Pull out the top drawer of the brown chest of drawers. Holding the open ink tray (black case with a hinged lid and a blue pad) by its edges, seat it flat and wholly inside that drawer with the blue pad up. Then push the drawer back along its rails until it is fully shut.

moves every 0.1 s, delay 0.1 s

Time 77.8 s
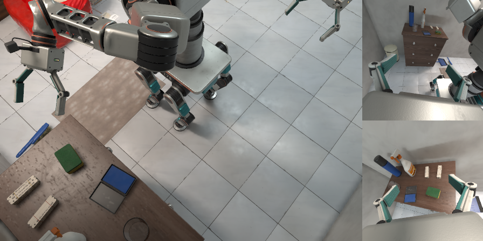C566 R398694345481559421409520537144e486645360 L605701426430541442438504578144e652726531

hold
R500498500 L500497500
R499493501e500487506 L499490501e501485505
R499485501499500499500e500477511 L499481501499500499500e500472508
R498476502e501468515 L499473502e498461510
R498470502e504466515 L499468502e497458509
R500468500e506468513 L500468500e497458507
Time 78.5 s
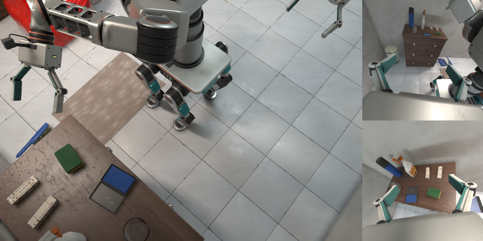C566 R397689345482558421410522537144e486636364 L605694426430541441438506578144e652715533

R501471499e505471510 L501472499e496462506
R501471499e505473508 L500473499e496464505
R500473500e504473507 L500475500e496467505
R501474499e504474506 L501476499e497469504
R501475499e504475505 L501477499e497470504
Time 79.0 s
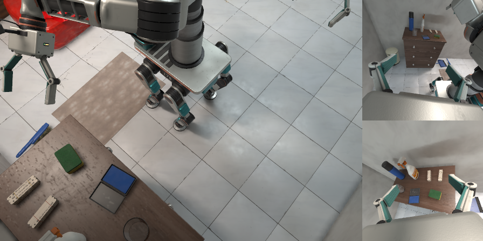C566 R398676345482558421409522537144e488625368 L605682426430541442438505578144e651700535

R501475499e503475504 L501477499e498471503
R500476500501500501500e503475503 L500477500501500500500e498471503
R500476500e503474502 L501478500e498471503
R501474499e503473502 L501475500501500501500e499469503
R501474499e502472502 L501476499e500470504
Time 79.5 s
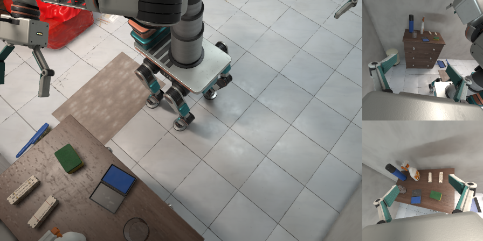C566 R398666345481559421409521537144e489614369 L605673426430541442438505578144e650688536

R501478499e500473501 L500479500e500472504
R500485500e499478500 L500486500e500479504
Le500489503
hold
hold
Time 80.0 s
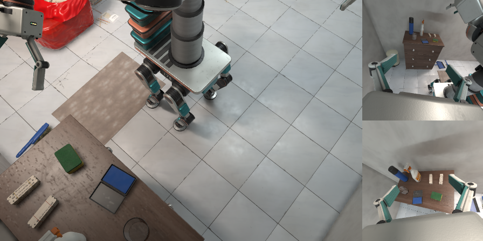C566 R398659345481559421409520537144e489606370 L605666426430541442438504578144e650680538

hold
hold
Re500506496
Re498520486
Re496533477
Re493541473
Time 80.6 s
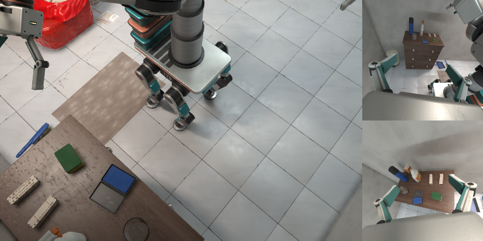C566 R398659345481559421409520537144e489611366 L605666426430541442438504578144e650680537

Re491543474
Re489542477
Re487540480
Re486537483
R500500500e486535485
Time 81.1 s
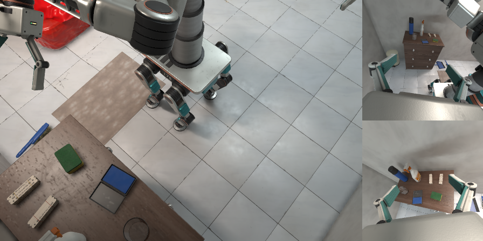C566 R398659345481559421409520537144e485629357 L605666426430541442438504578144e650680537

R502500497500499500460e491527490
R505499492501498501460e501516496
R511499482503495503460e512512500
R518498470505493506460
R527500459508490508460
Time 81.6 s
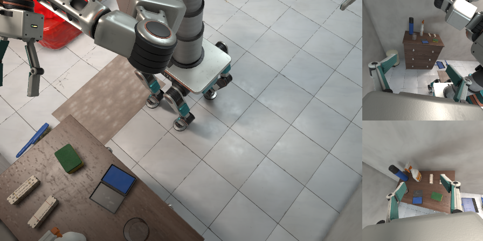C566 R401658340483561422407517534104e486638354 L605666426430541442438504578144e650680537

R534502449510488510460
R541507445511486510460
R545511445512485511460e525552505
R547517449512485511464
R549522452511485511500
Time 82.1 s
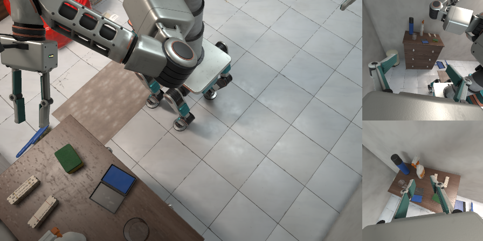C566 R417661318487571430401498517025e497658355 L605666426430541442438504578144e650680537

R551527456511485511500
R552532461511485511500
R553536466511485511500e514550516
R553541471511485511500e512550518
R552545475511485511500
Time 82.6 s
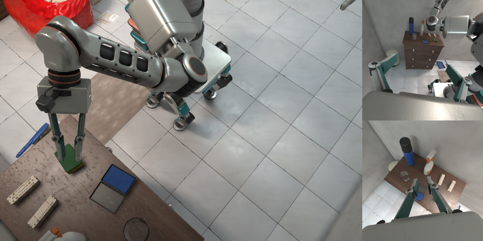C566 R438674302488580440402481494025e505679361 L605666426430541442438504578144e650680537

R551548480511485511500
R550550484512485511500
R549552488512485511500
R547555491512485511500
R546557494512485511500e502541526
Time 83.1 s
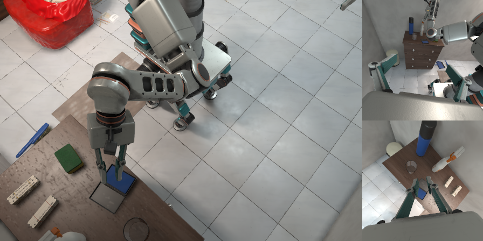C566 R459695295486587452410469469025e509697371 L605666426430541442438504578144e650680537

R545558497512485511500e499540526
R543559500511485511500
R541561502511485510500
R539562503512485510500
R538563505511486510500
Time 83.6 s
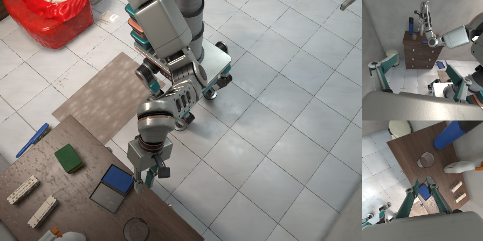C566 R477720295480591464425463446025e508713381 L605666426430541442438504578144e650680537

R536563506510487509500e500524525
R534565508508490508500
R531565508506493505500
R528567509504495503500
R524568509
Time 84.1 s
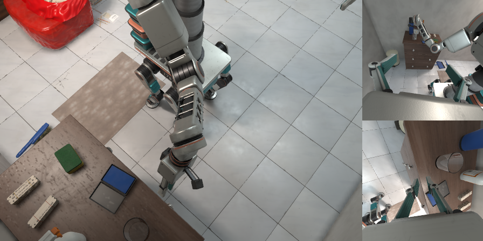C566 R491747297475593472437462432025e506723391 L605666426430541442438504578144e650680537

R519569509500499500500
R514570508e480525521
R507567506e473523516
R500560503e473519511
R495547501
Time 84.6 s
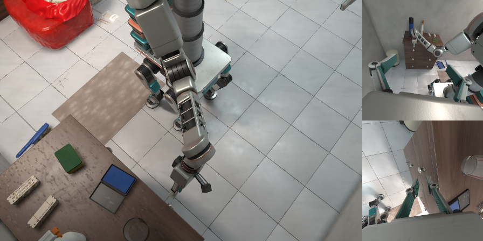C566 R496775300474593472438462431025e498732399 L605666426430541442438504578144e650680538

R494533500
R495519500
hold
R498503500
hold
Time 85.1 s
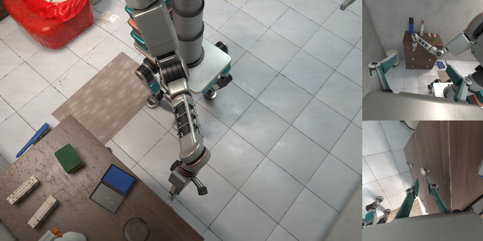C566 R494784300475593472438462431025e495734401 L605666426430541442438504578144e650680537

hold
hold
R500502498
R499506495
R498512491
R496517487
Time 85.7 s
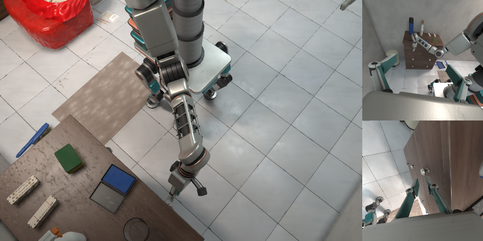C566 R494786299475593472438462431025e495734400 L605666426430541442438504578144e650680537

R495523485
R494526485
R494526486
R494524489
R495519492
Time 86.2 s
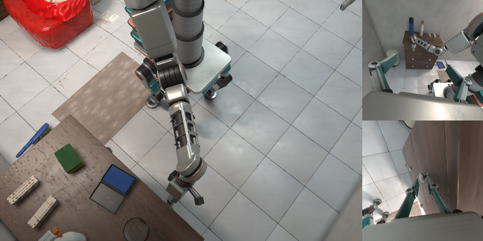C566 R492796293475593472438462431025e493731394 L605666426430541442438504578144e650680538

R497513496
R498508498
hold
hold
hold
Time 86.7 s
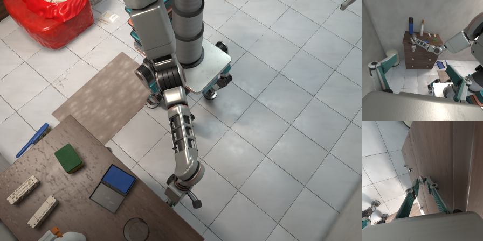C566 R491799292475593472438462431025e492731393 L605666426430541442438504578144e650680537

R499501499500500500475
hold
hold
hold
hold
hold
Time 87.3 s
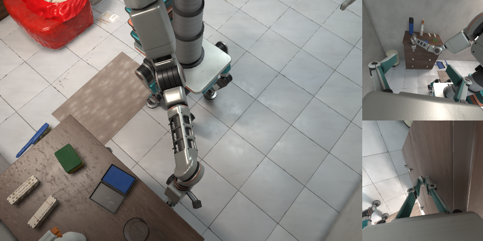C566 R491799292475593473438463431017e492731393 L605666426430541442438504578144e650680537

hold
Re493502500
Re487504499
R499500499e483504498
R501500501e486505500
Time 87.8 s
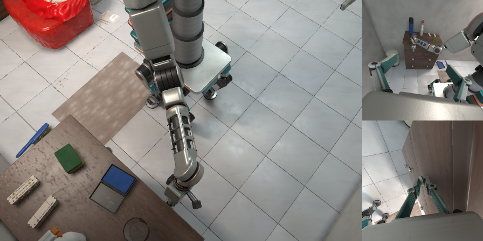C566 R491799292476593473438464431017e489731392 L605666426430541442438504578144e650680537

R505500505e493505505
R512500513e500508513
R522500525
R535500539
R547501552
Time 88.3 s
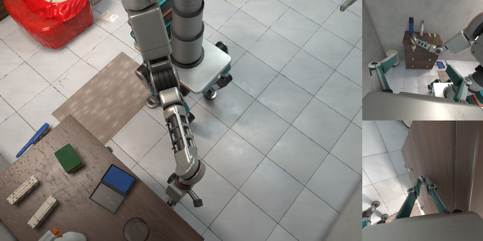C566 R494799295474592471438461432017e488734396 L605666425430541442438504578144e650680537

R552501558e515516541
R552501558e511514539
R552501557e508512535
R552501558e509510533
R553501559e509508532
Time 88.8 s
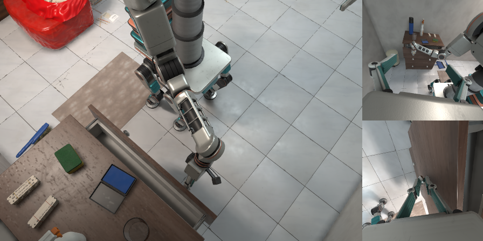C566 R510799313474592470438461432017e491739408 L605666425430541442438504578144e650680537

R554502560e513506532
R553502559e512504529
R553502559e514503529
R551502557e516501528
R547502552e515500524
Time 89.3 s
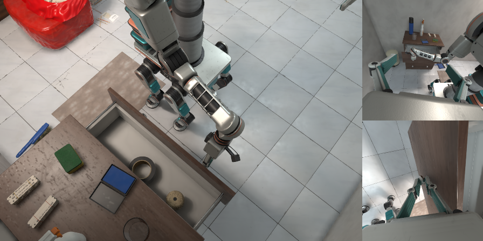C566 R530799335474592470438460432017e496742422 L605666425430541442438504578144e650680537

R540502544e509500516
R530502533e503500507
R521502523e500500502
hold
R511502512
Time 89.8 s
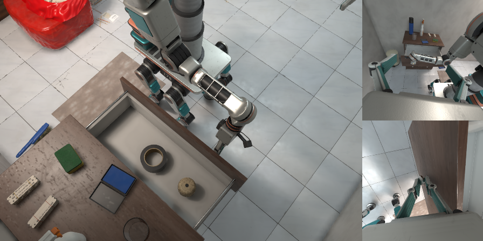C566 R538799345474592470438461432017e497742425 L605666426430541442438504578144e650680538

hold
hold
R508501508502500499510
R507501507502500499508
R505499505
R502496502
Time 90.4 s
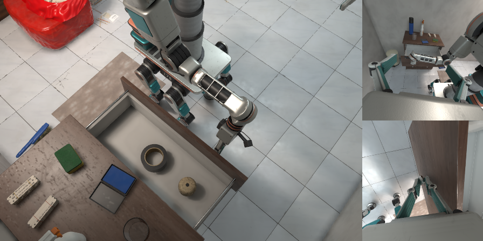C566 R540799346474592472438462432028e497742425 L605666426430541442438504578144e650680538

R500489501
R501481502
R501469503500500499500
R498458504499502499500
R491448502498505498500
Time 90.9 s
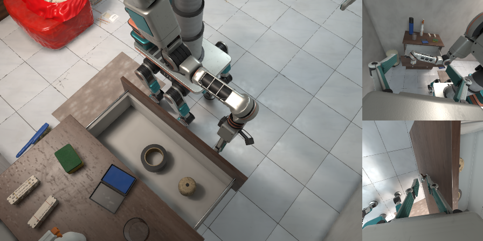C566 R540792347475593472438462431025e498742425 L605666426430541442438504578144e650680537

R481443499496509496500
R470444493494514495500
R459448488492518493540e494503501
R449452482490521493540e487505495
R444458481490522492540e484505493
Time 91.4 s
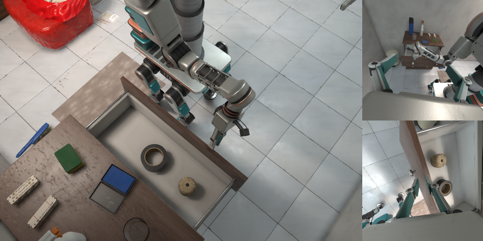C566 R532772345477592469427463443026e498742427 L605666426430541442438504578144e650680537

R440464479490522492540e483504492
R438468478490522492540e482504491
R436472476490522493540e479504488
R436476476490522493529e475504485
R435479475490522492500
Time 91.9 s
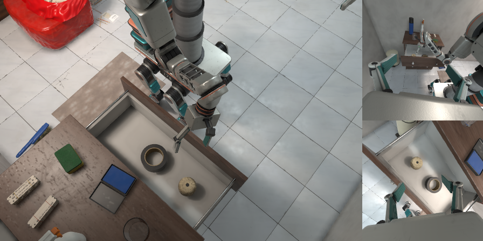C566 R505755336478590462408468477128e488745423 L605666426430541442438504578144e650680537

R435481474490522492500
R434484473490521492500e471502485
R434487473490521492500e471501486
R434491472489521492500
R434494471489522492500
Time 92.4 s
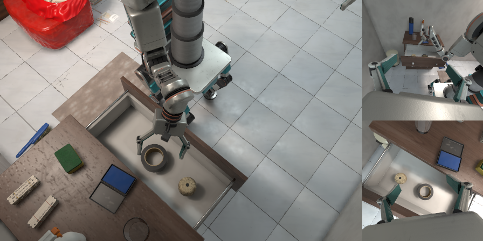C566 R477749325476587457403479510135e475745416 L605666426430541442438504578144e650680537

R434501470489522492500
R437507470490521492500
R444513472490519492500e486500497
R454516475491517493500e489500499
R467517481493513495500e494500501
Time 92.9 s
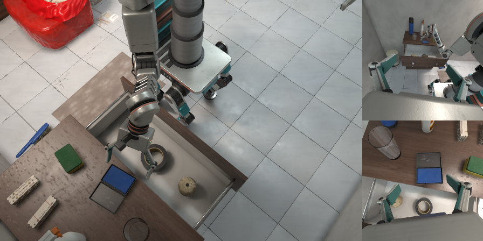C566 R451750313473584452409494541135e467745413 L605666426430541442438504578144e650680538

R479515487495509497500e500501502
R490510493e502501503
hold
R499502499499501500500
R500501500
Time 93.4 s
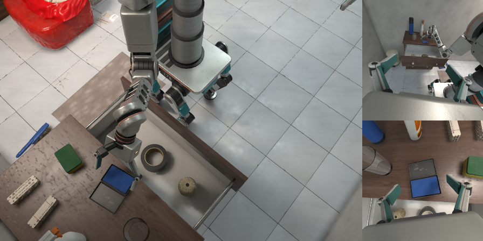C566 R444755309471582451414500550135e467745413 L605666426430541442438504578144e650680537

hold
hold
R499502498500500500495
R498506497
R497513495
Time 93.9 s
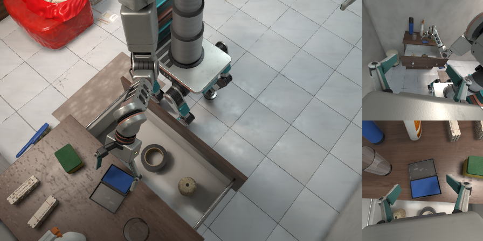C566 R444756308471582450414500551130e467745413 L605666426430541442438504578144e650680537

R496519493e493501503
R495523493e492502504
R495524493e492502505
R497520495e493502505
R498515496e492501504
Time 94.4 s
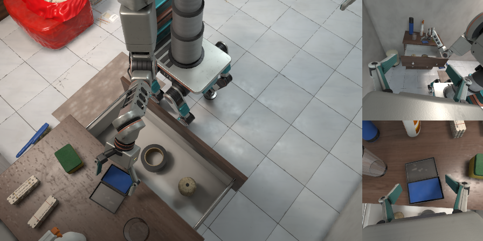C566 R442764306471582451414500551130e465746415 L605666426430541442438504578144e650680537

R499509498e493500503
R499505499e496500502
Re498500501
R500501500
hold
R500500500500500500474
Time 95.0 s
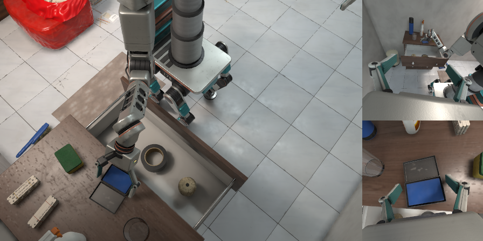C566 R442767305471582450414500551130e463746415 L605666426430541442438504578144e650680537

hold
hold
hold
hold
hold
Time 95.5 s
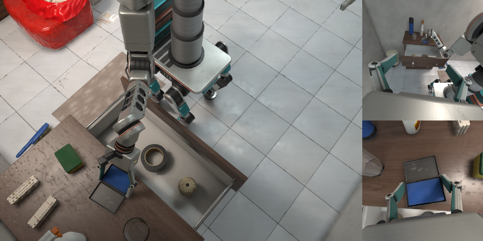C566 R442767305471582451414500551109e463746415 L605666426430541442438504578144e650680537

hold
R500496500500500500492
R500491501
R502483502
R503477503
R504474504
R504476504
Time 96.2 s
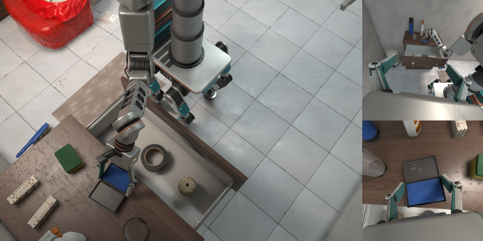C566 R442761306471582450414500551109e462745413 L605666426430541442438504578144e650680537

R503483504
R502490502
R501495501
hold
hold
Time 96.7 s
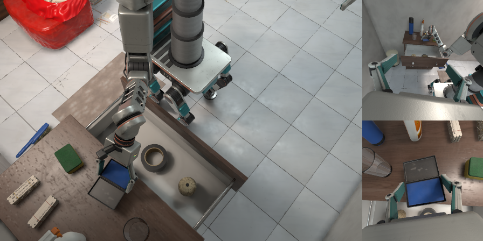C566 R443755307471582451414500551109e462745412 L605666426430541442438504578144e650680537

hold
Re487500500
Re467497500
Re448493499
Re440489497
Re439485495 L500500500
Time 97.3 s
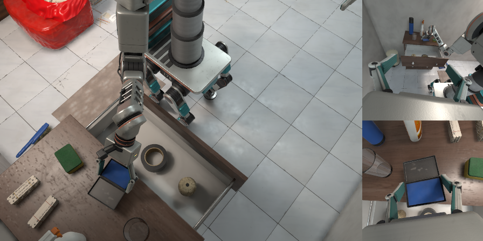C566 R443755307470582450414500551109e454744412 L605666426430541442438504578144e650680537

Re441481493
Re444477492
Re447474490
Re451471489
R503500502500501500500e464476489
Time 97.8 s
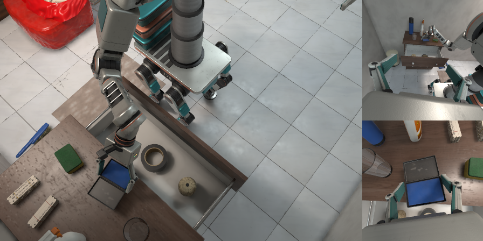C566 R443755307471582450414500551109e425734408 L605666426430541442438504578144e650680537

R507500505500504500500e480484491
R517500512500508500500
R526499519500513499500
R535498526500518500500
R542498532501521500500e504481463
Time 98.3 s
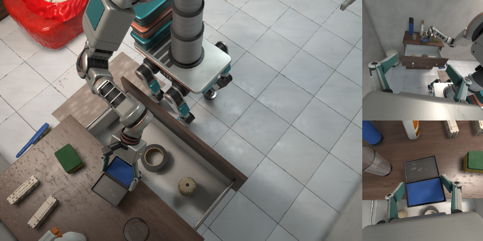C566 R449755311466582453420500559109e422729403 L605666426430541442438504578144e650680537

R541499534501522500500e502473456
R537501533501520499500e499466454
R533502532501519498500e496452448
R529505535501519499500e496439442
R524508542501522499500e502436443
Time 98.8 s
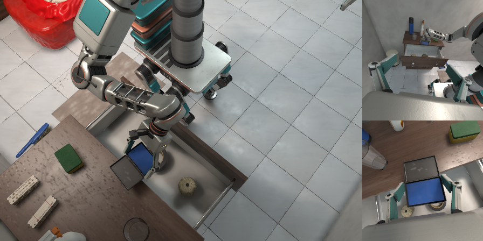C566 R466756325454581465440501580109e421713382 L605666426430541442438504578144e650680538

R512515547501524500500e506450458
R502520550501526499500e506470476
R491527549502526499500e501491494
R483532546501526499500e494507508
R475536541501526500500
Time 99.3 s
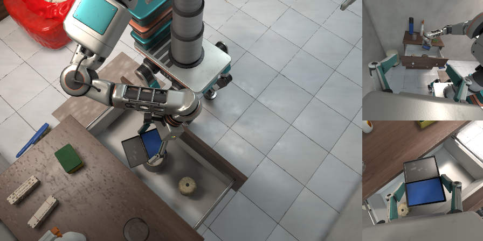C566 R469762342446582480466501594109e423700372 L605666426430541442438504578144e650680537

R470539536501526500500
R466540531501525500500
R464541528500525500500
R463543526500524500500
R463545524499522501500
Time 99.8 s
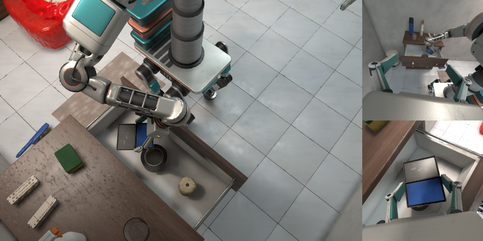C566 R456780357443582504507500600109e415713388 L605666426430541442438504578144e650680537

R465547520500518501500e493533548
R469549516499513501500e500532546
R477550511500508500500e508532542
R484551506499504500500e516532537
R491548501e521529530
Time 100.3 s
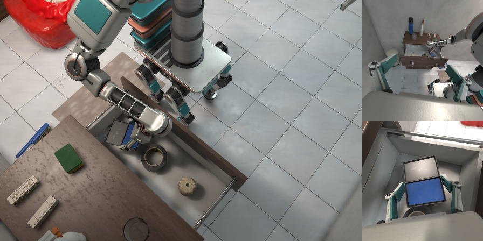C566 R443800365445582517529499596109e416727406 L605666426430541442438504578144e650680537

R496544499e523525523
R499536497
R500528498
R500520498e517514514
R500513499e514512513
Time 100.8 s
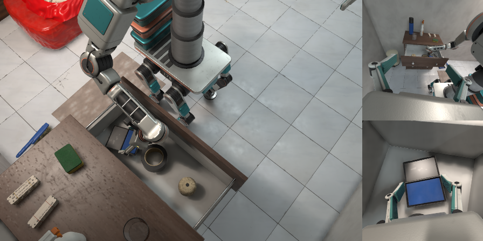C566 R441816365445582517530500596109e425735413 L605666426430541442438504578144e650680537

Re510508510
R500503500500500500516
hold
hold
hold
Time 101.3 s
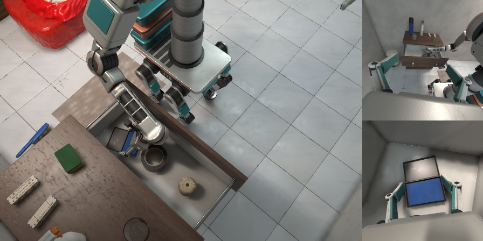C566 R441818364445582517529500596122e427737416 L605666426430541442438504578144e650680537

hold
hold
R501494500
R501486500
R502473501
R504461501
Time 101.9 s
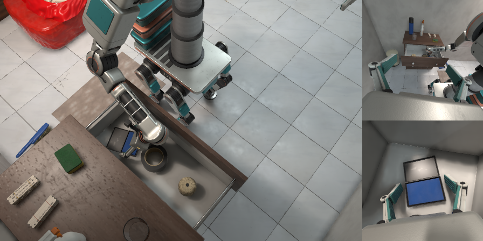C566 R441816364445582517530500596126e425736415 L605666426430541442438504578144e650680537

R510452498e475474471
R519448494500499500500e480469458
R530450488501496501500
R541454483501493501460
R549459482501488502460
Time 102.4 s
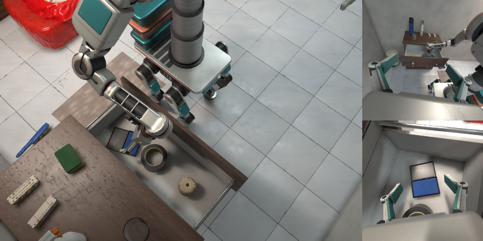C566 R449797362445582514526501596126e419725399 L605666426430541442438504578144e650680537

R554461484500484503460
R555464489500481503460
R553466493499480503460
R551468497499480503460
R550470501499480503460
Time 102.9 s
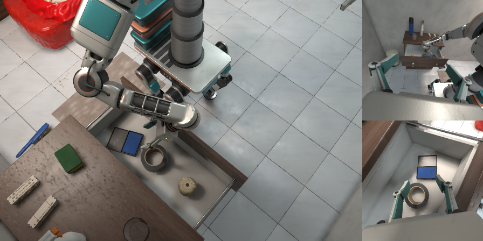C566 R471781357439579499502503600058e432711374 L605666426430541442438504578144e650680537

R551472504500479503468
R555474507500478503500
R558476510500477504500
R561480513499477504500
R563486515499476504500
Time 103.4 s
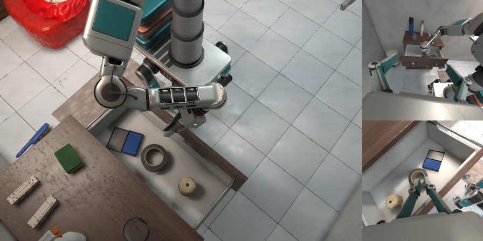C566 R493771359439576479470503595013e456698359 L605666426430541442438504578144e650680537

R563496516499476504500
R560508516499475504500
R553522513499476504500
R542534507499477503500e539522518
R525541497499480502500
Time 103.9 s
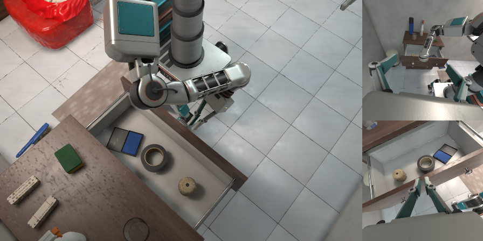C566 R516771365444572459442501582013e479698360 L605666426430541442438504578144e650680537

R508542488500484501500
R492535478500490500500e475528512
R481525472500494500500
R471514466
R466506462e451507500
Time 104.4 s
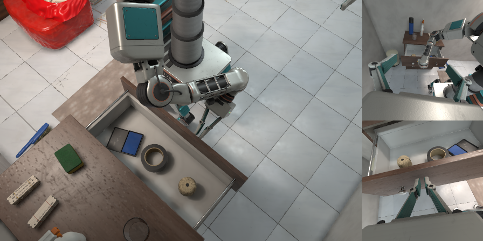C566 R519786359452571448426500567012e476709366 L605666426430541442438504578144e650680537

R455505451e441507502
R449505444e437507504
R447505441e437508509
R447504442e440509513
R448503443e444510518
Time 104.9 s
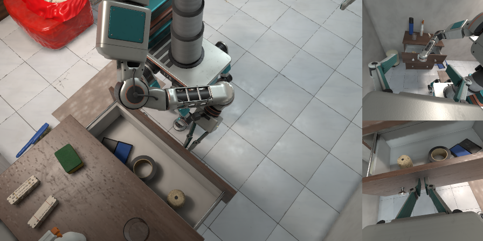C566 R505787343453571448426500567013e454712368 L605666426430541442438504578144e650680537

R447503442e449510520
R447503442e454511522
R447502443e461512524
R449502445e467511523
R452502449e475510521
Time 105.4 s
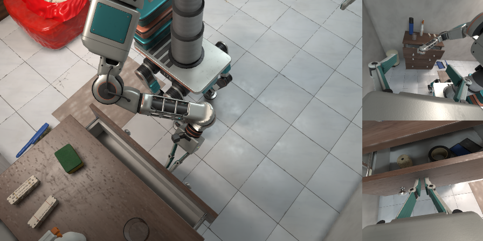C566 R487787322453572448426500567013e437717376 L605666426430541442438504578144e650680537

R458501455e482509517
R465501463e488509515
R472501471e492507511
R477501477e495506509
R481501481e497505507
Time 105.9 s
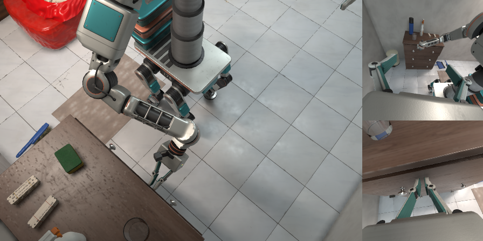C566 R474787308453571448426500567013e432720382 L605666426430541442438504578144e650680537

R484501484e498505507
R487501487e499506507
R487501487e500505506
Re499503504
hold
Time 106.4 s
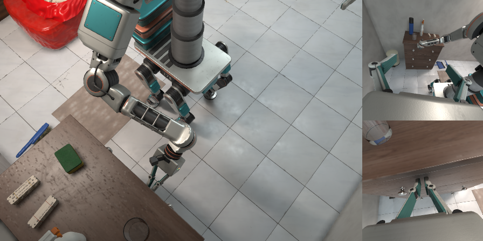C566 R472787306454572448426500567013e433723385 L606666426430541442438504578144e650680537

hold
R491501492
R496499498498500501540
R506496509498500501540
R517492521499500501540
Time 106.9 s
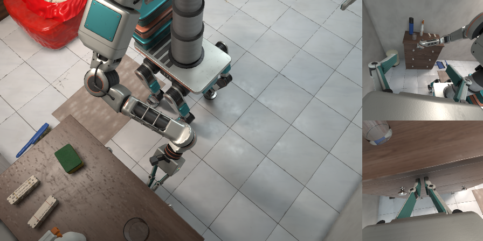C566 R472787307453571447426500567014e433723385 L605666425430541442438504578144e650680537

R531485535500500501540e508499494
R537480541500500500540e511496490
R534479537500501500537
R526481530
R517486520
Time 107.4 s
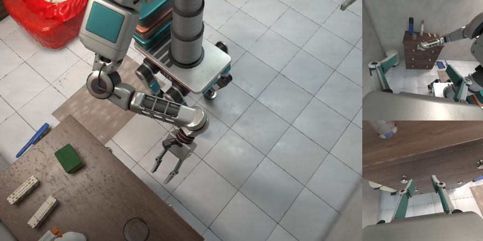C566 R485780321453571447426501567073e436722382 L605666426430541442438504578144e650680537

R510491512
hold
hold
hold
hold
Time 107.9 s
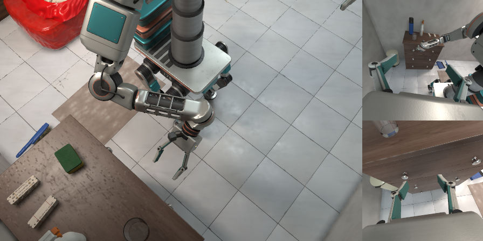C566 R487777324453571447426500567090e437721381 L605666426430541442438504578144e650680537

hold
hold
hold
hold
hold
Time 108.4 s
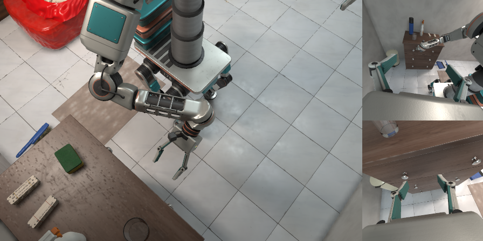C566 R487777324453571448426500567090e437721381 L605666426430541442438504578144e650680537

hold
hold
hold
hold
hold
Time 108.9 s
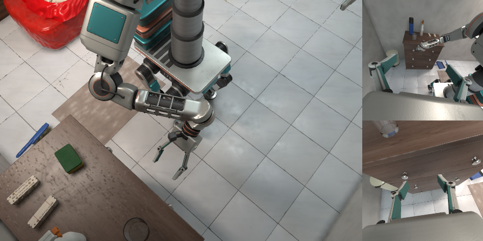C566 R487777324453571448426500567090e437721381 L605666426430541442438504578144e650680537

done
